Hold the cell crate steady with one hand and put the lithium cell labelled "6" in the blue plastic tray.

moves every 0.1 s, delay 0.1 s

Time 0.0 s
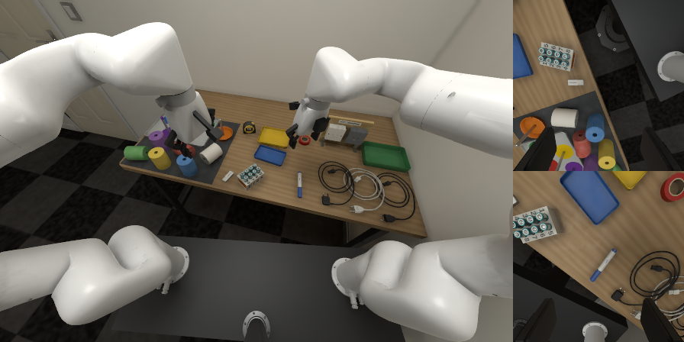C554 R542614365497600501589502545089e591547269 L457597344503600501443502418089e399553255

hold
R497501500501498501500 L502504500500498498500
R491503500503495504500 L505511501500494495500
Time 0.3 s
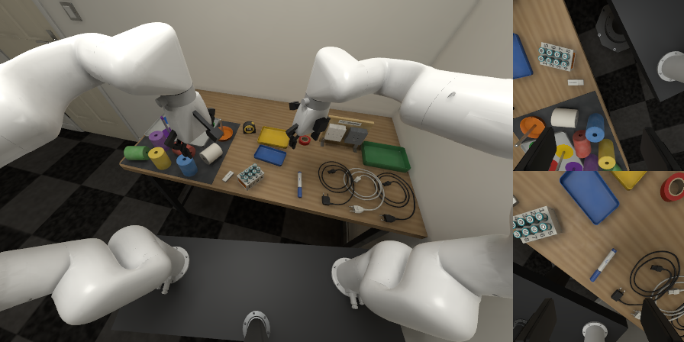C554 R541614365496600502589503546089e591547269 L457598344504600501444503417089e399553255

R485504499504492506500 L507519501500489492500
R482505499505490508500 L509523501501486490500
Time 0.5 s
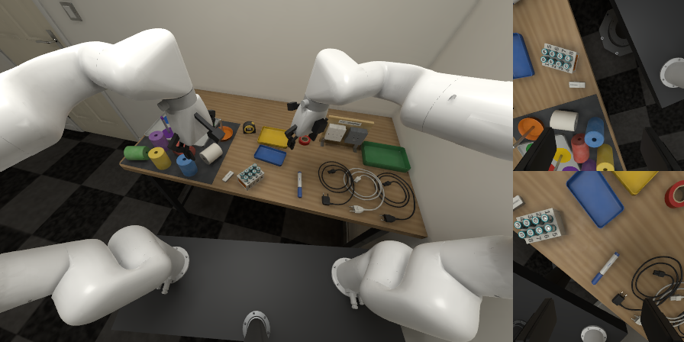C554 R539614365493600503587504550089e591547268 L458600344508600501448505414089e398553254

R480506499506488509500 L510526501501485489500
R481508499507488509500 L511526502501485489500
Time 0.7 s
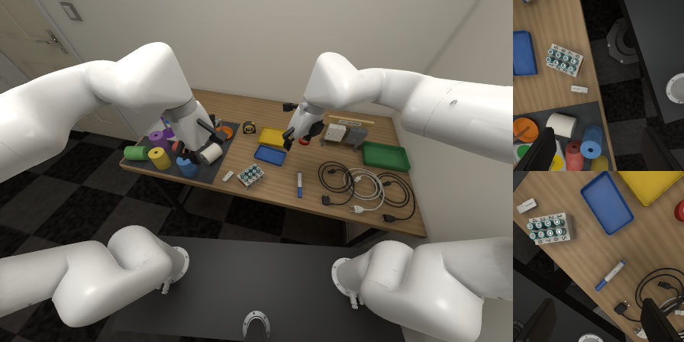C554 R535615365487599506582507557089e593547267 L460605344515599502458509409089e397555252

R480507499507488509500 L510527502500485488500
R480507499506488509500 L510526502501485488500
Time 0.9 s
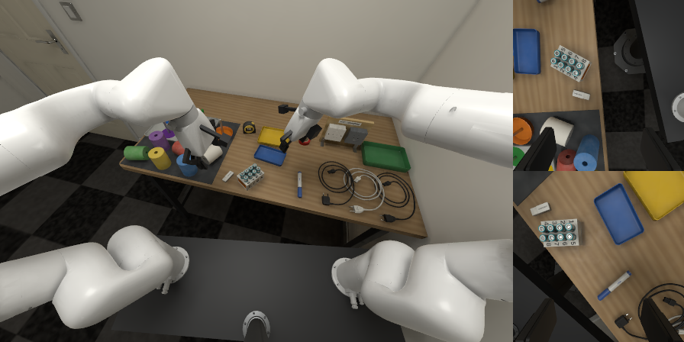C554 R531617365480598510576509564089e594548266 L462611345522597505470511405089e396556250

R480507500506488509500 L510527502501484488500
R481508499507488510500 L511527502501484488500
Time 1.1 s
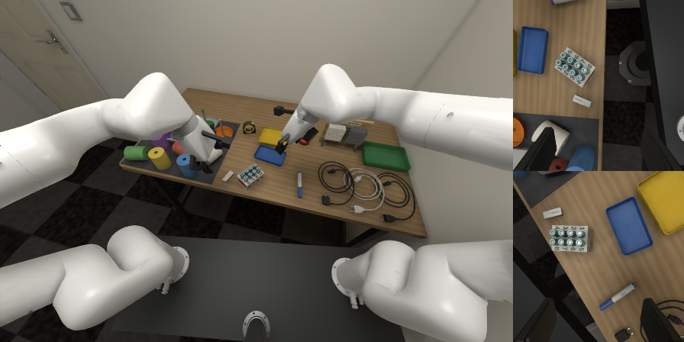C554 R526619364473596511569511571089e596548266 L465617345530595508481514403089e395557247

R480509499507488510500 L511527502501484488500
R480510499506488509500 L511527502501485488500
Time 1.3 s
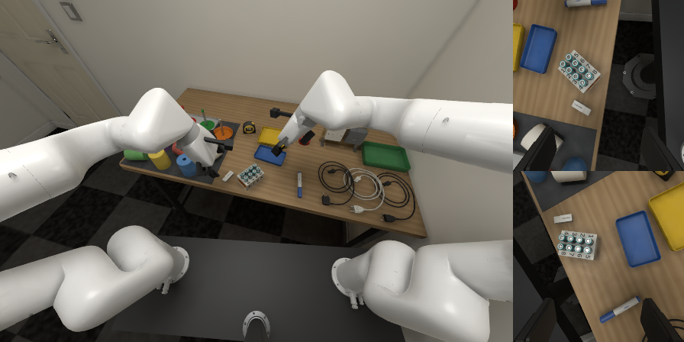C554 R522620364465593513562512578089e597548266 L467622346537592512494515401089e395559245

R481510499506488509500 L510527503502485488500
R481510499506489510500 L510527503502484488500
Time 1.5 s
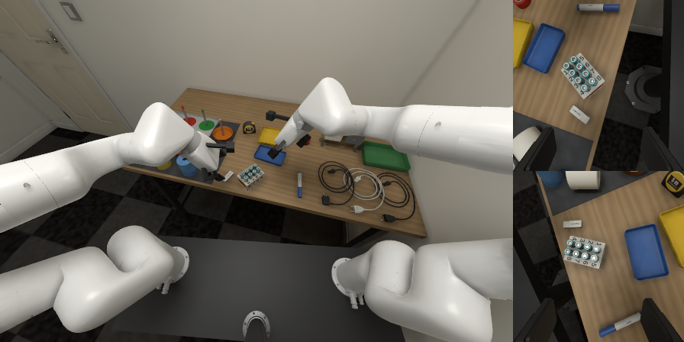C554 R518622364459590513554512584089e597548266 L469628346542589516506515401089e394560244

R482511499506488510500 L511527503501484488500
R482511499507488509500 L510527503501485488500
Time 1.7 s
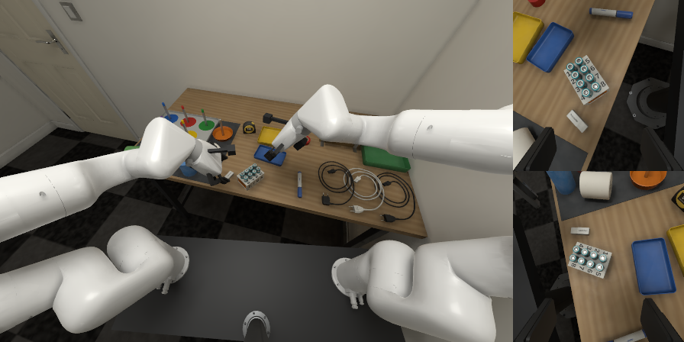C554 R513625364449585513543512590089e597548269 L472635347549584523522514404089e393560244

R483512500507489509500 L510527504501485488500
R483513498506488510500e498500513 L510527503501484488500
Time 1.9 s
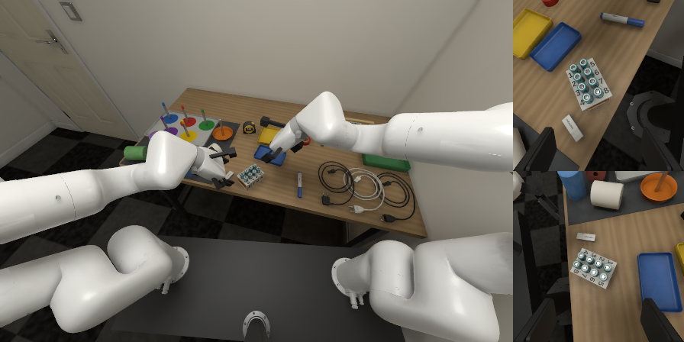C554 R510626364444582513536510593089e597548270 L474639348552581528531513406089e392559246

R485514500506489509500e496500514 L509525505501484488500
R486513500506489509500 L508525504501485489500
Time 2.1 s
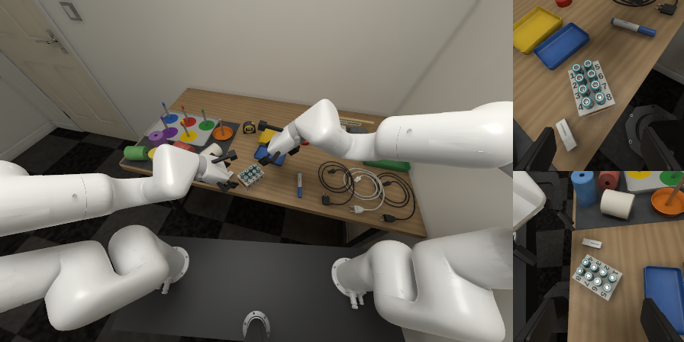C554 R506630363438578511527509596089e596548272 L476645349555576534542510410089e390557252

R486514499506489508500 L506525506501485490500e479502593
R490515500506490508500 L506527505501485491500e491510603
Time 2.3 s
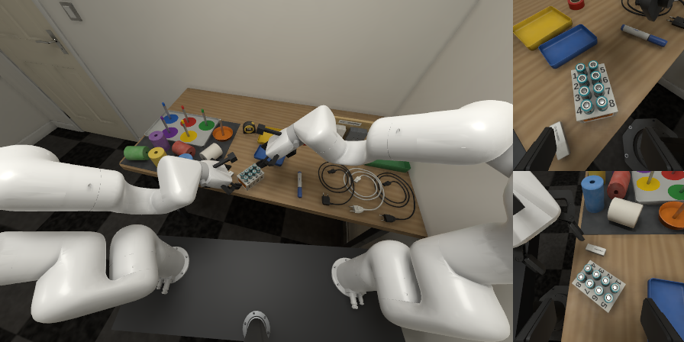C554 R503633363433573509519506598089e594548275 L477649350557571540552506415089e386556266

R491512500505491507500 L506524503501487492500e507514590
R494510500503493506500 L505517502501491494500
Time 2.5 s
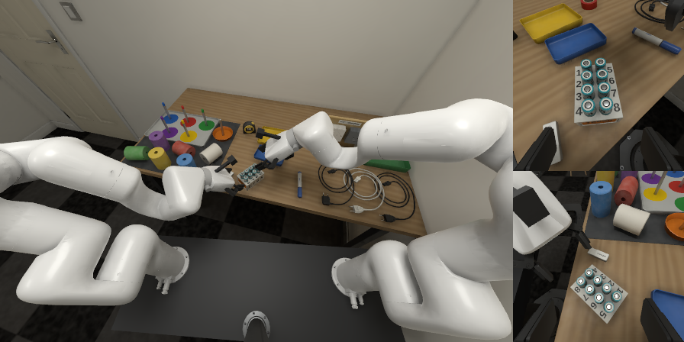C554 R501636363428569507512503599089e590548277 L479655351557568546561502421089e383558287

R496505500502496504500 L503509501501495496500
L502504501
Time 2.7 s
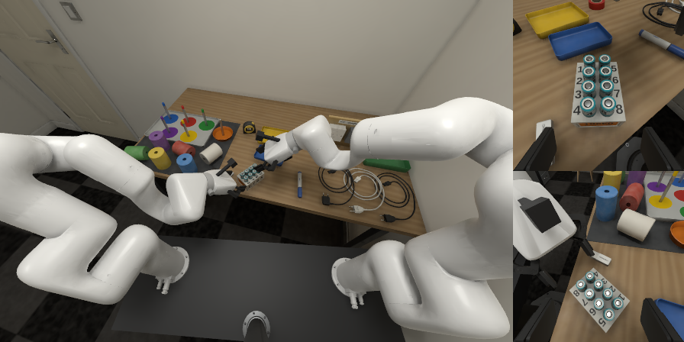C554 R500637363425566505507501600089e586548278 L479658352557565550565500424089e386560301

R500500500501499500500 L500501500501499500500
L500500500
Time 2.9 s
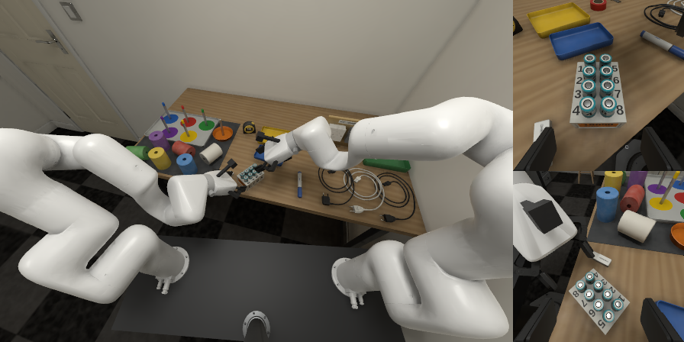C554 R500638363425566505506500600089e585548278 L480659352558564550566500425089e387561305

R500500500500500500500
hold
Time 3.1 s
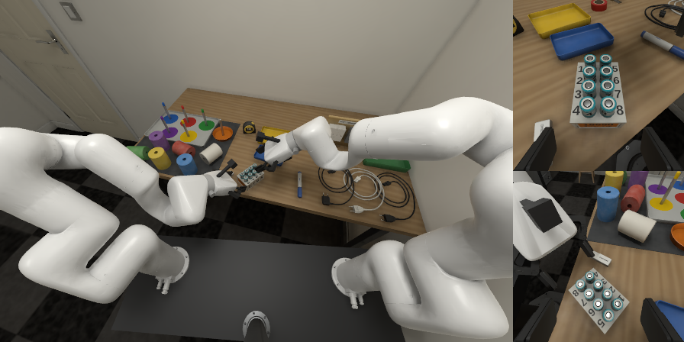C554 R500638363425566504506500600089e585548278 L480659352557564551566500425089e388561306

R498503500500500500460 L503502502
R494511500500500500460 L508508507
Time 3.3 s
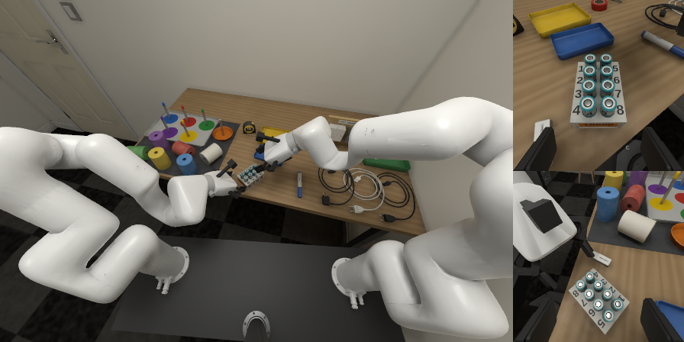C554 R500638363425566504506500600088e585548278 L480659352557564551566500425089e388561306

R492518500500500500460 L512513512
R493520500500500500460 L512514511
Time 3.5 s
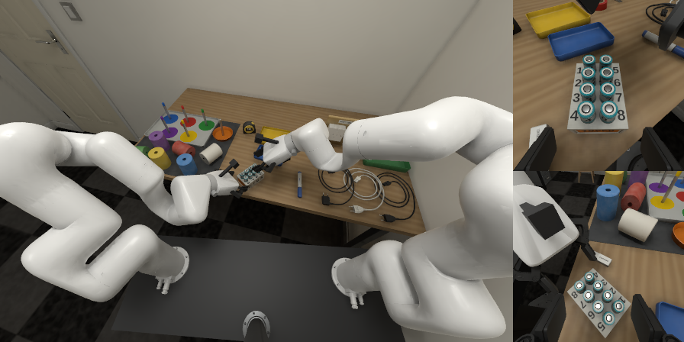C554 R498641363425566504506500600062e581548278 L482661354557564551566500425089e390562310

R497517501500500500474 L510512509
R499512500 L507509506
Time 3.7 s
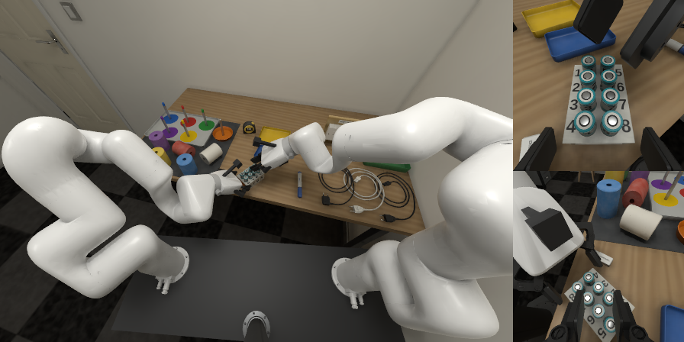C554 R497645363425566504506500600028e575548278 L484664356557564551566500425089e394564317

R500506500 L504505504
hold
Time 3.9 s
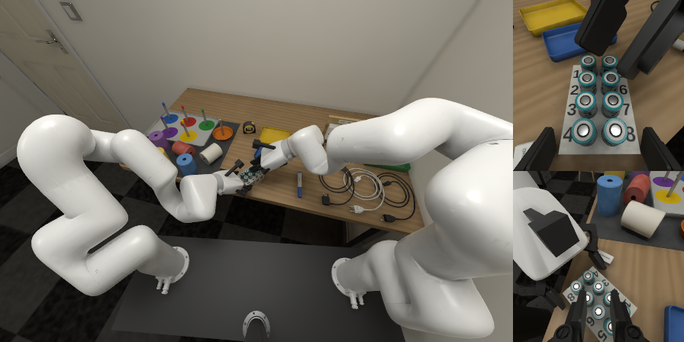C554 R497647363425566504506500600026e571549278 L486666357557564551566500425089e396566320

R499501499
L500500499500500500460
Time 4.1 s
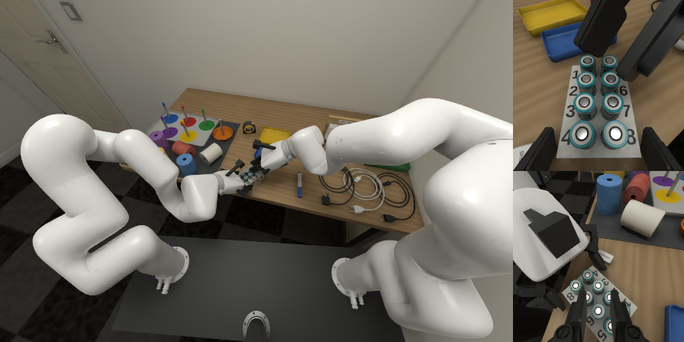C554 R497647363425566504506500600026e571549278 L486666357557564551566500425089e397567321

L500500500500500500460
L500500500500500500460
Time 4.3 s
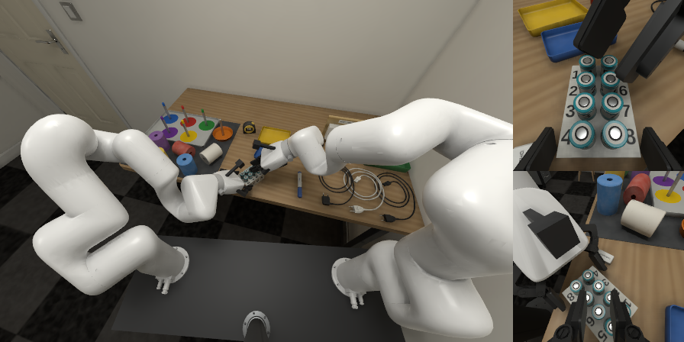C554 R497647363425566504506500600026e570549278 L486666357557564551566500425086e397567321

L500500500500500500460
L500500500500500500490
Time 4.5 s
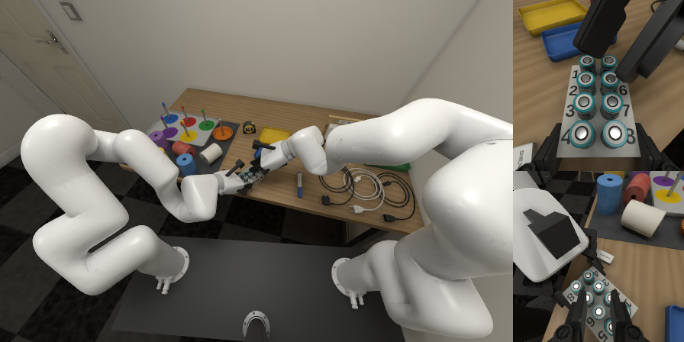C554 R497647363425566504506500600026e570549278 L486666357557564551566500425071e397567321

L500500500500500500490
L500500500500500500490
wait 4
R501507500
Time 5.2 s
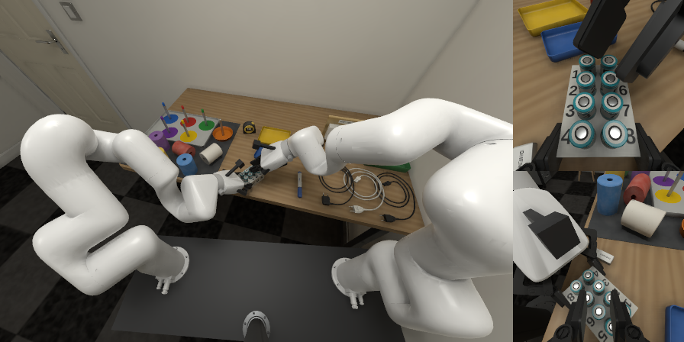C554 R497647363425566504506500600026e570549278 L486666357557564551566500425071e397567321

R501513500
R500514500
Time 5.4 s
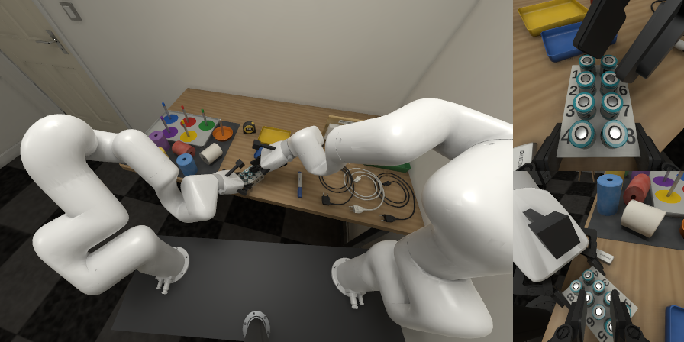C554 R497648363425566504506500600026e569549279 L486666357557564551566500425071e397567321

R500508501
R501505501
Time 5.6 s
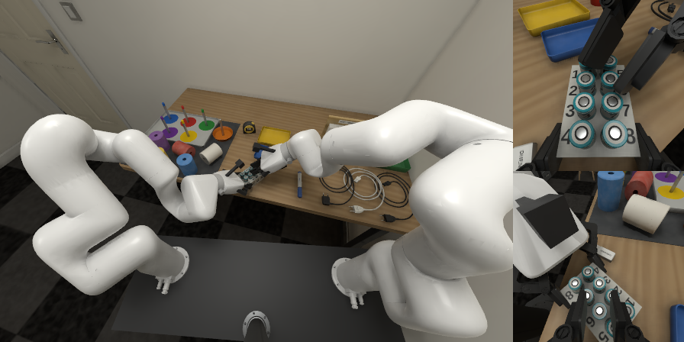C554 R497651363425566504506500600026e566550279 L486666357557564551566500425071e397567321

hold
hold
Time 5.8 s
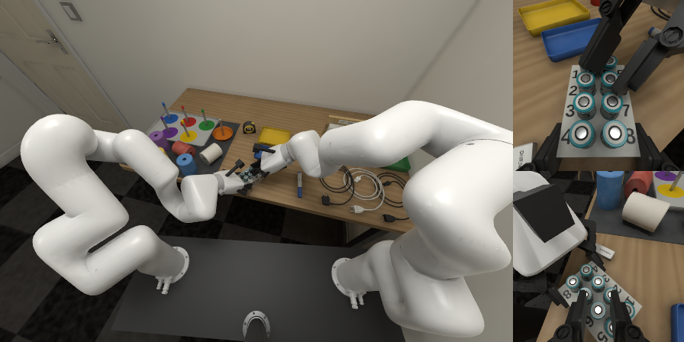C554 R497652363425566504506500600026e565551279 L486666357557564551566500425071e397567321

R500500500
R500500500500500500473
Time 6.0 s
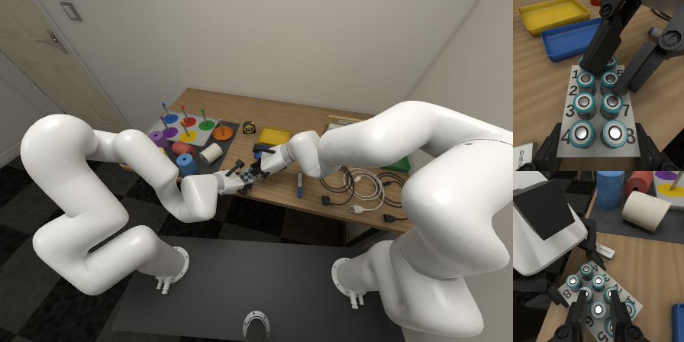C554 R497652363425566504506500600026e565551279 L486666357557564551566500425071e397567321

hold
hold
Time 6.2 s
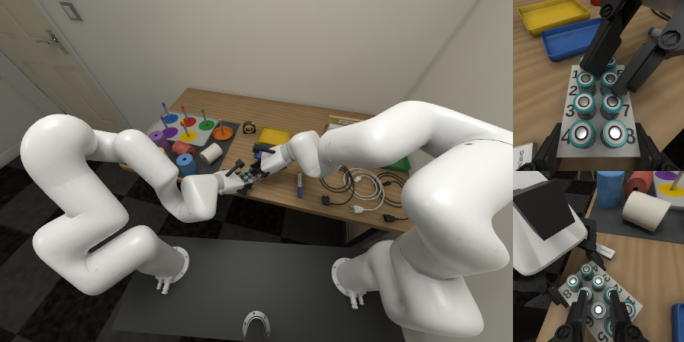C554 R497652363425566504506500600021e565551279 L486666357557564551566500425071e397567321

hold
hold
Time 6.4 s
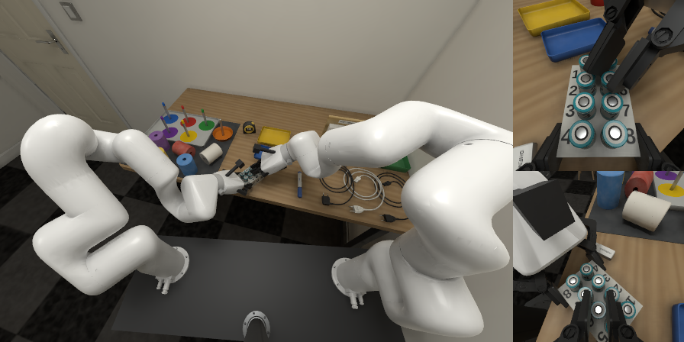C554 R497652363425566504506500600017e565551279 L486666357557564551566500425071e397567321

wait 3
R500490500
R500479500
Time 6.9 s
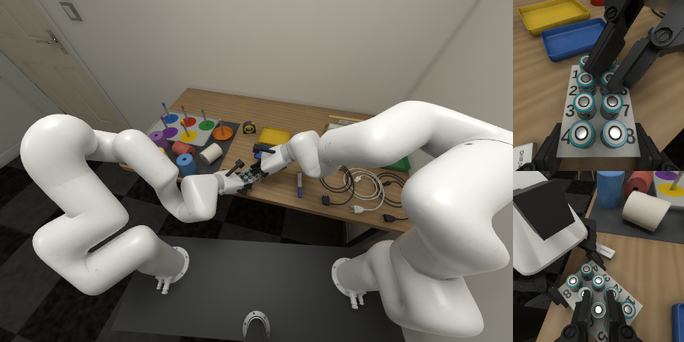C554 R497652363425566504506500600017e565551279 L486666357557564551566500425071e397567321

R500464500
R500456502500501500500
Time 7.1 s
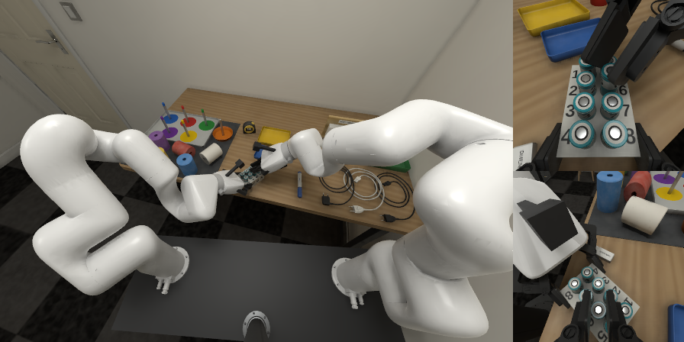C554 R497648363425566504506500600017e570549279 L486666357557564551566500425071e397567321

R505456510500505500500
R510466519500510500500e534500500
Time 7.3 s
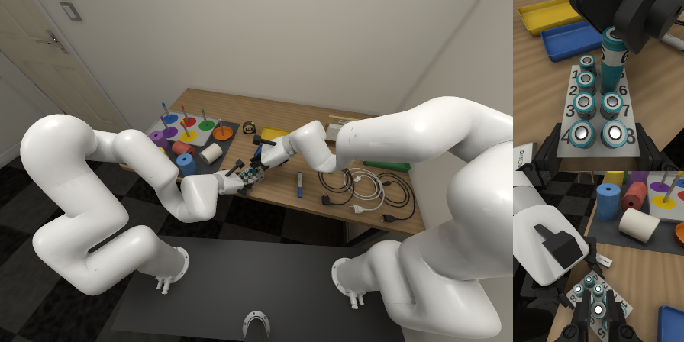C554 R497639364425565505507500600017e580548278 L486666357557564551566500425071e397567321

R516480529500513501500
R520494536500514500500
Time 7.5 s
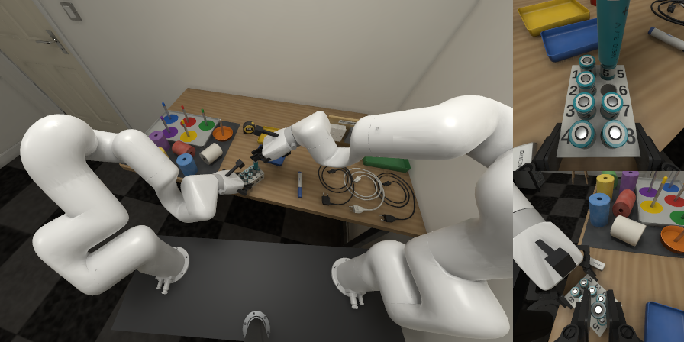C554 R499631367425566510513500599017e588548278 L486666357557564551566500425071e397567321

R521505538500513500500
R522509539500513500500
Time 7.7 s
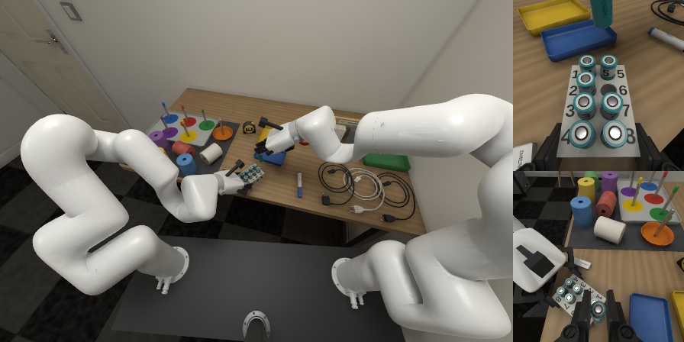C554 R503630375427566517523500597017e586548278 L486666357557564551566500425071e397567321

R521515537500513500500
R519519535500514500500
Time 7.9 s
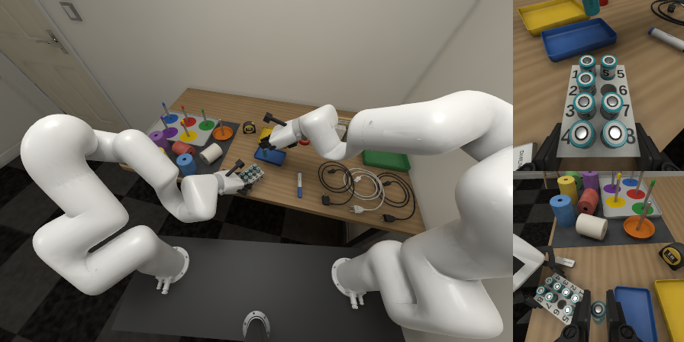C554 R508632383429566524532501595017e578548279 L486666357557564551566500425071e397567321

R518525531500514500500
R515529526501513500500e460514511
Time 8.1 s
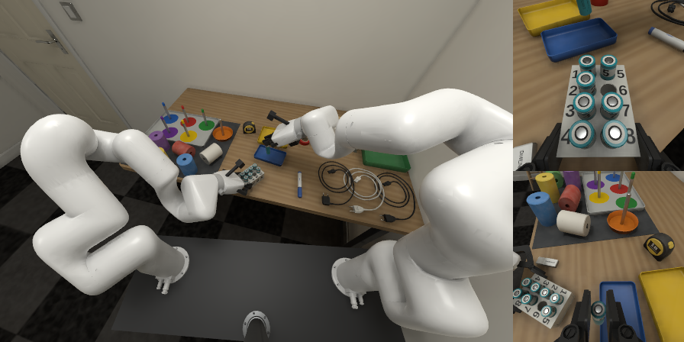C554 R512635390431566531541501591017e569550280 L486666357557564551566500425071e397567321

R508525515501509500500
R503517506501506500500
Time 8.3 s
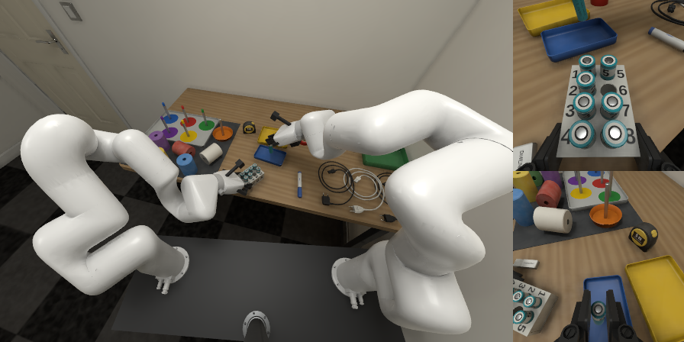C554 R515642396434566537550501587017e560553283 L486666357557564551566500425071e397567321

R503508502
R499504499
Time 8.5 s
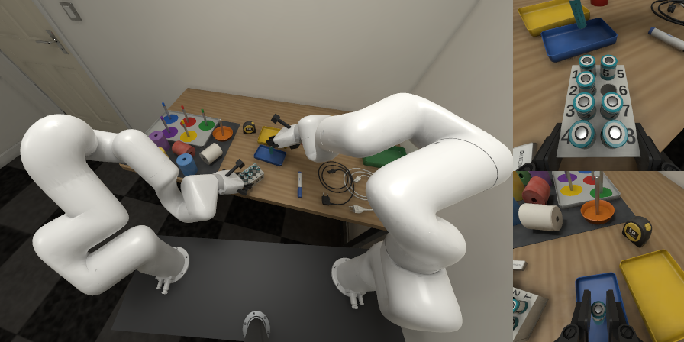C554 R516645398436565541554500584017e557554284 L486666357557564551566500425071e397567321

hold
hold
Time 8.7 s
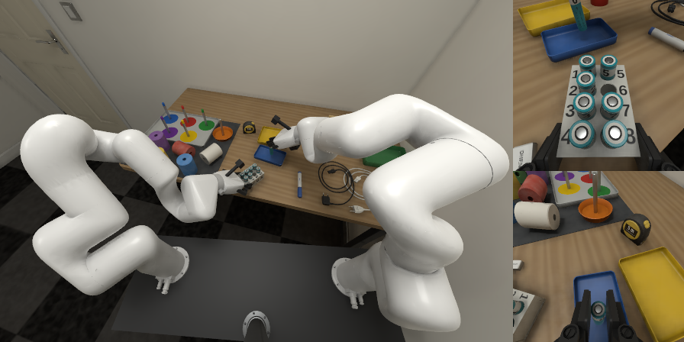C554 R516646398437565541555500584017e556555284 L486666357557564551566500425071e397567321

hold
R500502499501500503500
R501504499503500506500
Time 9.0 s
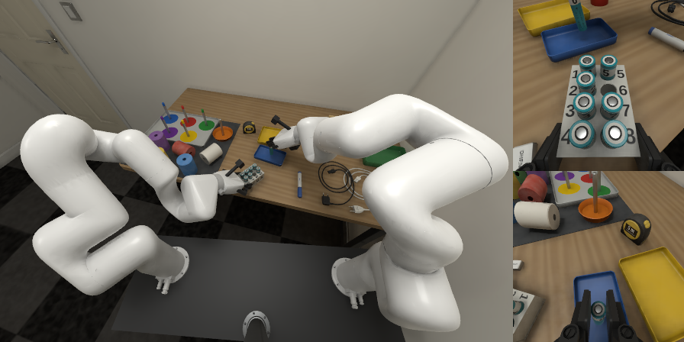C554 R516646398437565541555500584017e556555284 L486666357557564551566500425071e397567321

R502506498505500508500
R502505499507500509500
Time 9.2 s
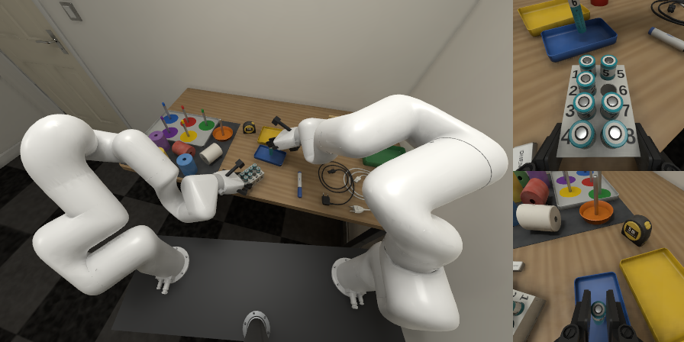C554 R516647398434562542554501584017e556555285 L486666357557564551566500425071e397567321

R501508499505500507500
R501510500
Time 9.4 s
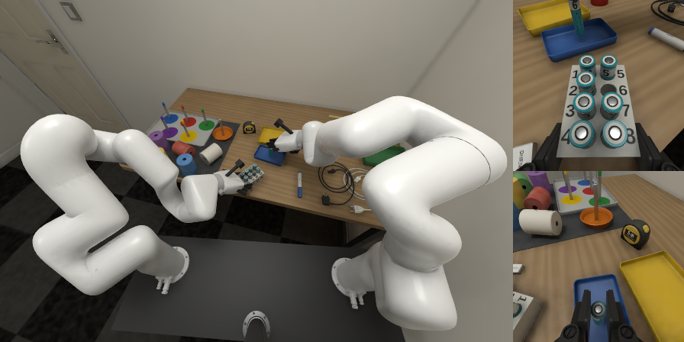C554 R516648398430555545554500584017e557555286 L486666357557564551566500425071e397567321

R500510500
R501509500
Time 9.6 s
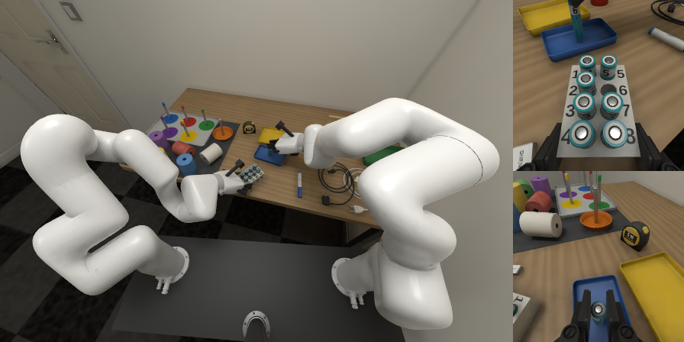C554 R517650398429553546554500584017e555556287 L486666357557564551566500425071e397567321

hold
R500503499500500500525
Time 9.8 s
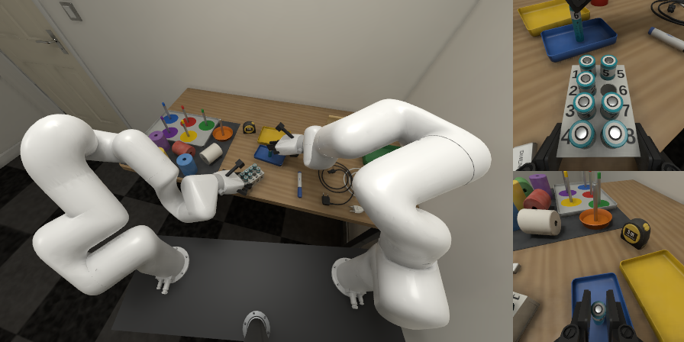C554 R517652398429553546555500584017e554557288 L486666357557564551566500425071e397567321

R500501500
hold
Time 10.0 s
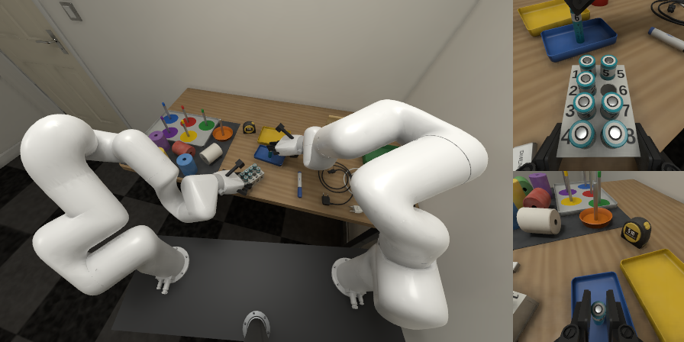C554 R517653398429552546555500584018e554557288 L486666357557564551566500425071e397567321

hold
hold
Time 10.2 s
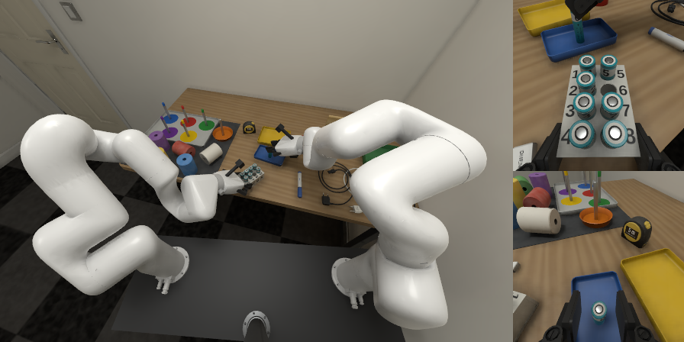C554 R517653398429553546555500584042e554557288 L486666357557564551566500425071e397567321

hold
R501492499 L500500500500500500518
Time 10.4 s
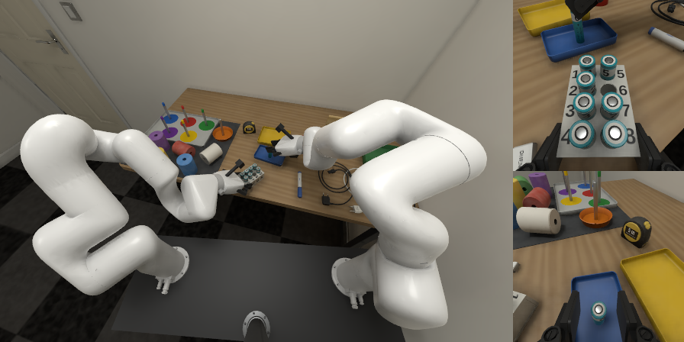C554 R517653398429553546555500584042e554557288 L486666357557564551566500425071e397567321

R503486498
R503488499 Le491511508
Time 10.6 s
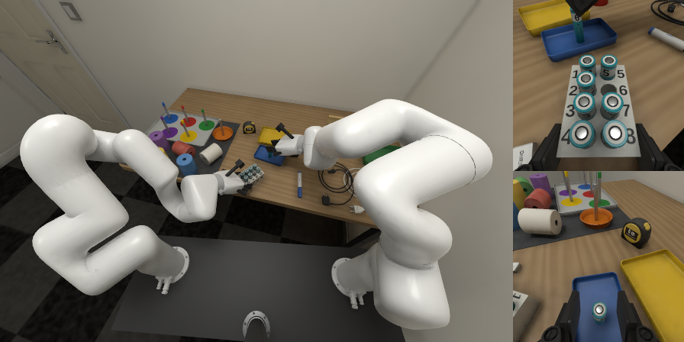C554 R517650398429552546555500584042e555556287 L486666357557564551566500425080e397567321

Le483522515
Le480529518
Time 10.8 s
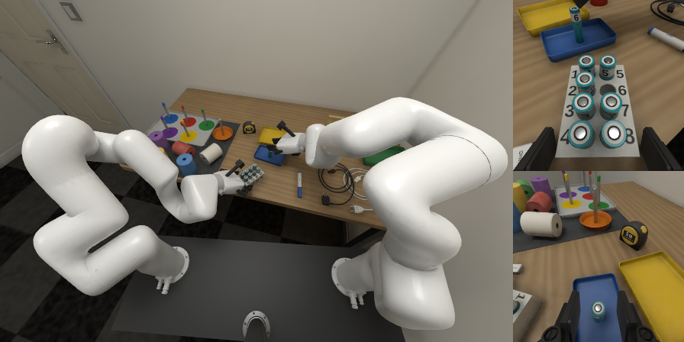C554 R518649397429553546555500584042e557555286 L486666357557564551566500425089e395568322

Le481532518
R503495499500500500540 L499499500e484529515
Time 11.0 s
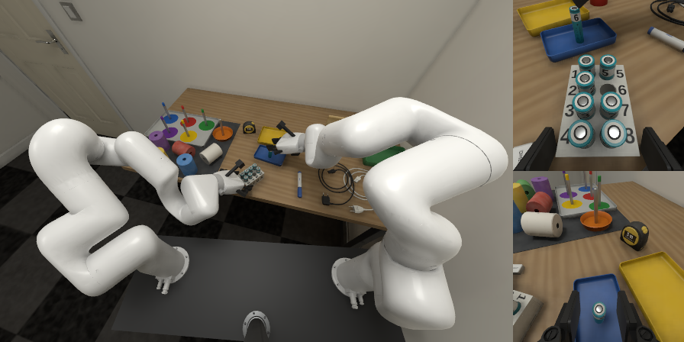C554 R518649397429553546555500584042e557555286 L486666357557564551566500425089e391574326

R511480493500500500540 L498497498e489515505
R520467488500501500540 L494491495e490498492
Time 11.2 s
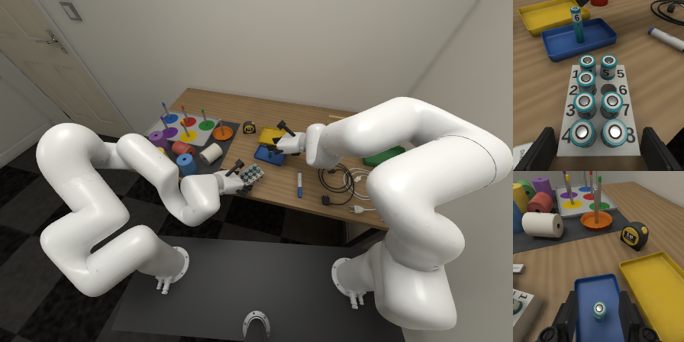C554 R518647396429553546554500584053e558554286 L486665357557564551566500425089e387581329

R527466483500500500528 L488479488e482482472
R526472481 L484469486e474474455
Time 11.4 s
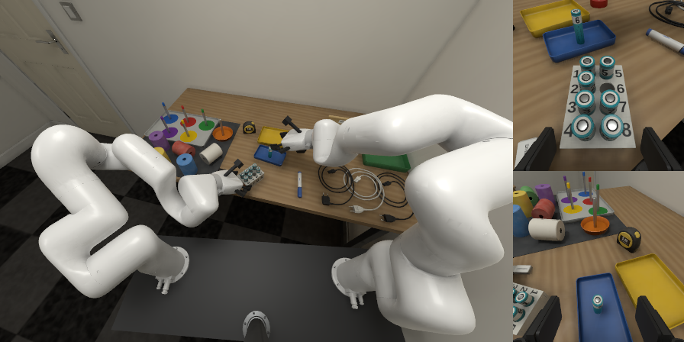C554 R523639394429552547555500583088e568550282 L484663356557564551566500425089e385581328

R522480486 L488463488e474475447
R513487491 L492462494e479481450
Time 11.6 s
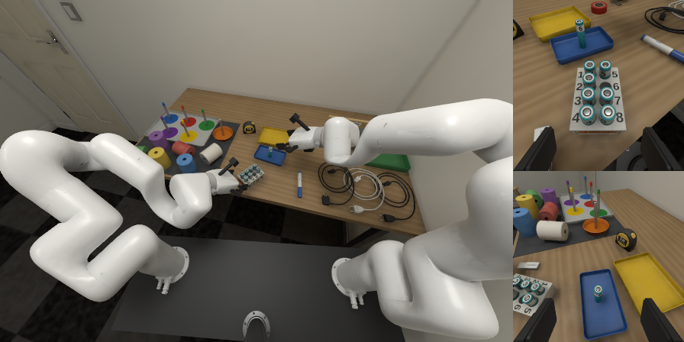C554 R529634390429552547555500584089e585548278 L480655352557564551567500425089e379576319

R505494494 L497468497e487487463
L501477500e494493478
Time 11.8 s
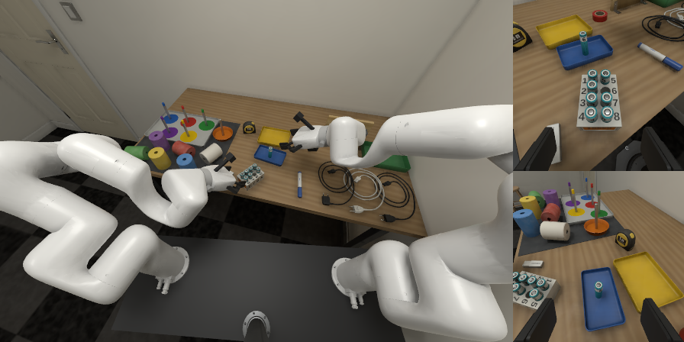C554 R531632388428552546554500584089e595548277 L479648351557564551567501425089e374572308

R499500500 L501488501
L501496500
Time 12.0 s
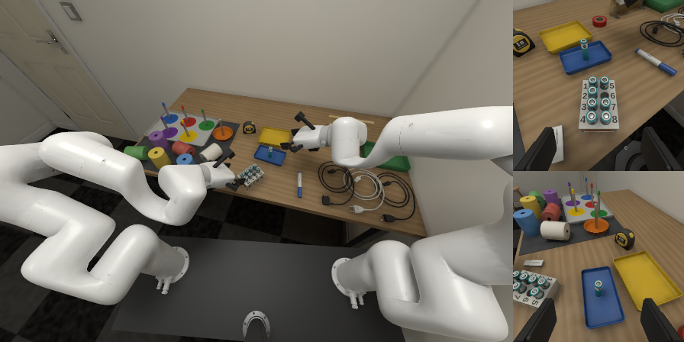C554 R531632388429553546555500584089e596548276 L479643351557564551566500425089e373570302

hold
hold
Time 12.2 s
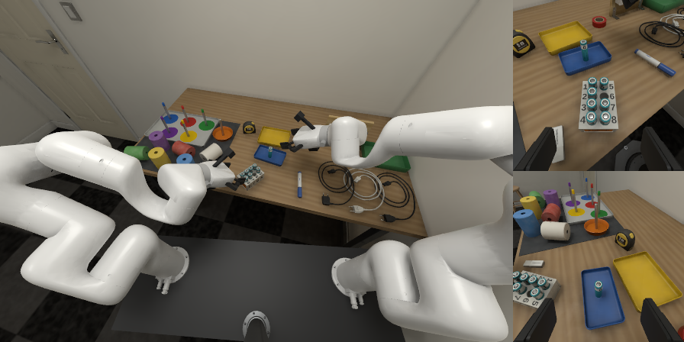C554 R531631388429553546555500584089e596548276 L479643351557564551566500425089e373570302

hold
hold
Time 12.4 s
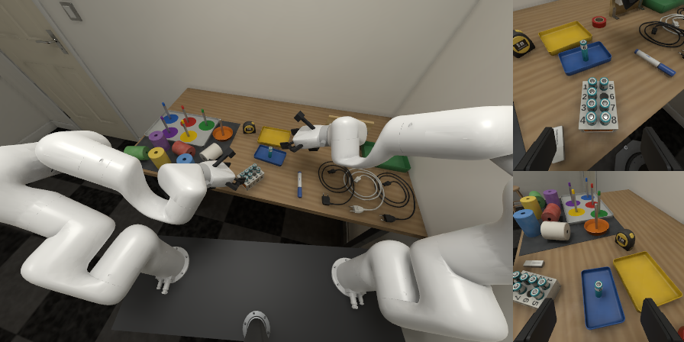C554 R531631388429553546554500584089e596548276 L479643351557564551566500425089e373570302

hold
hold
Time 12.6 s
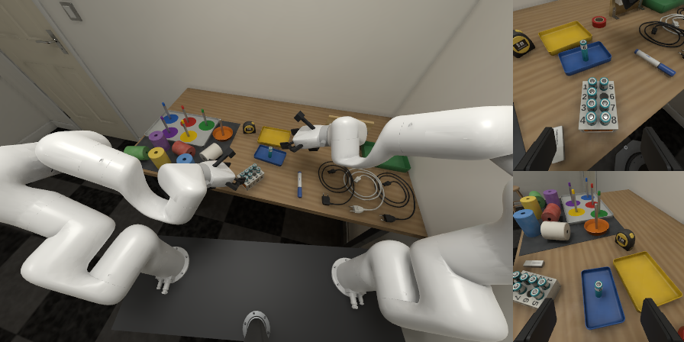C554 R531631388429553546554500584089e596548276 L479643351557564551566500425089e373570302

hold
hold
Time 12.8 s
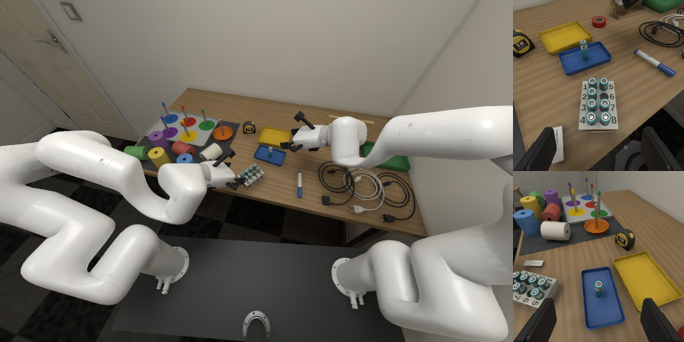C554 R531631388429553546554500584089e596548276 L479643351557564551566500425089e373570302

hold
hold
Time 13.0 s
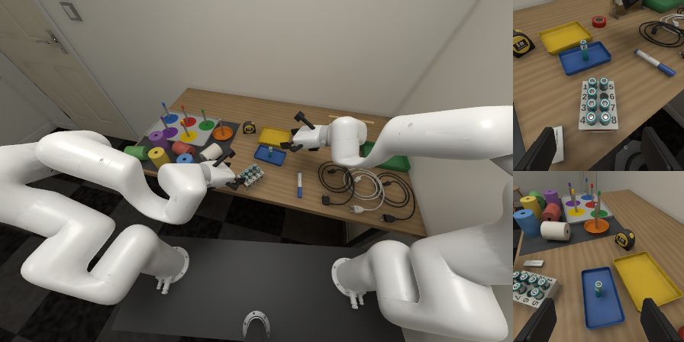C554 R531631388429553546554500584089e596548276 L479643351557564551566500425089e373570302

done
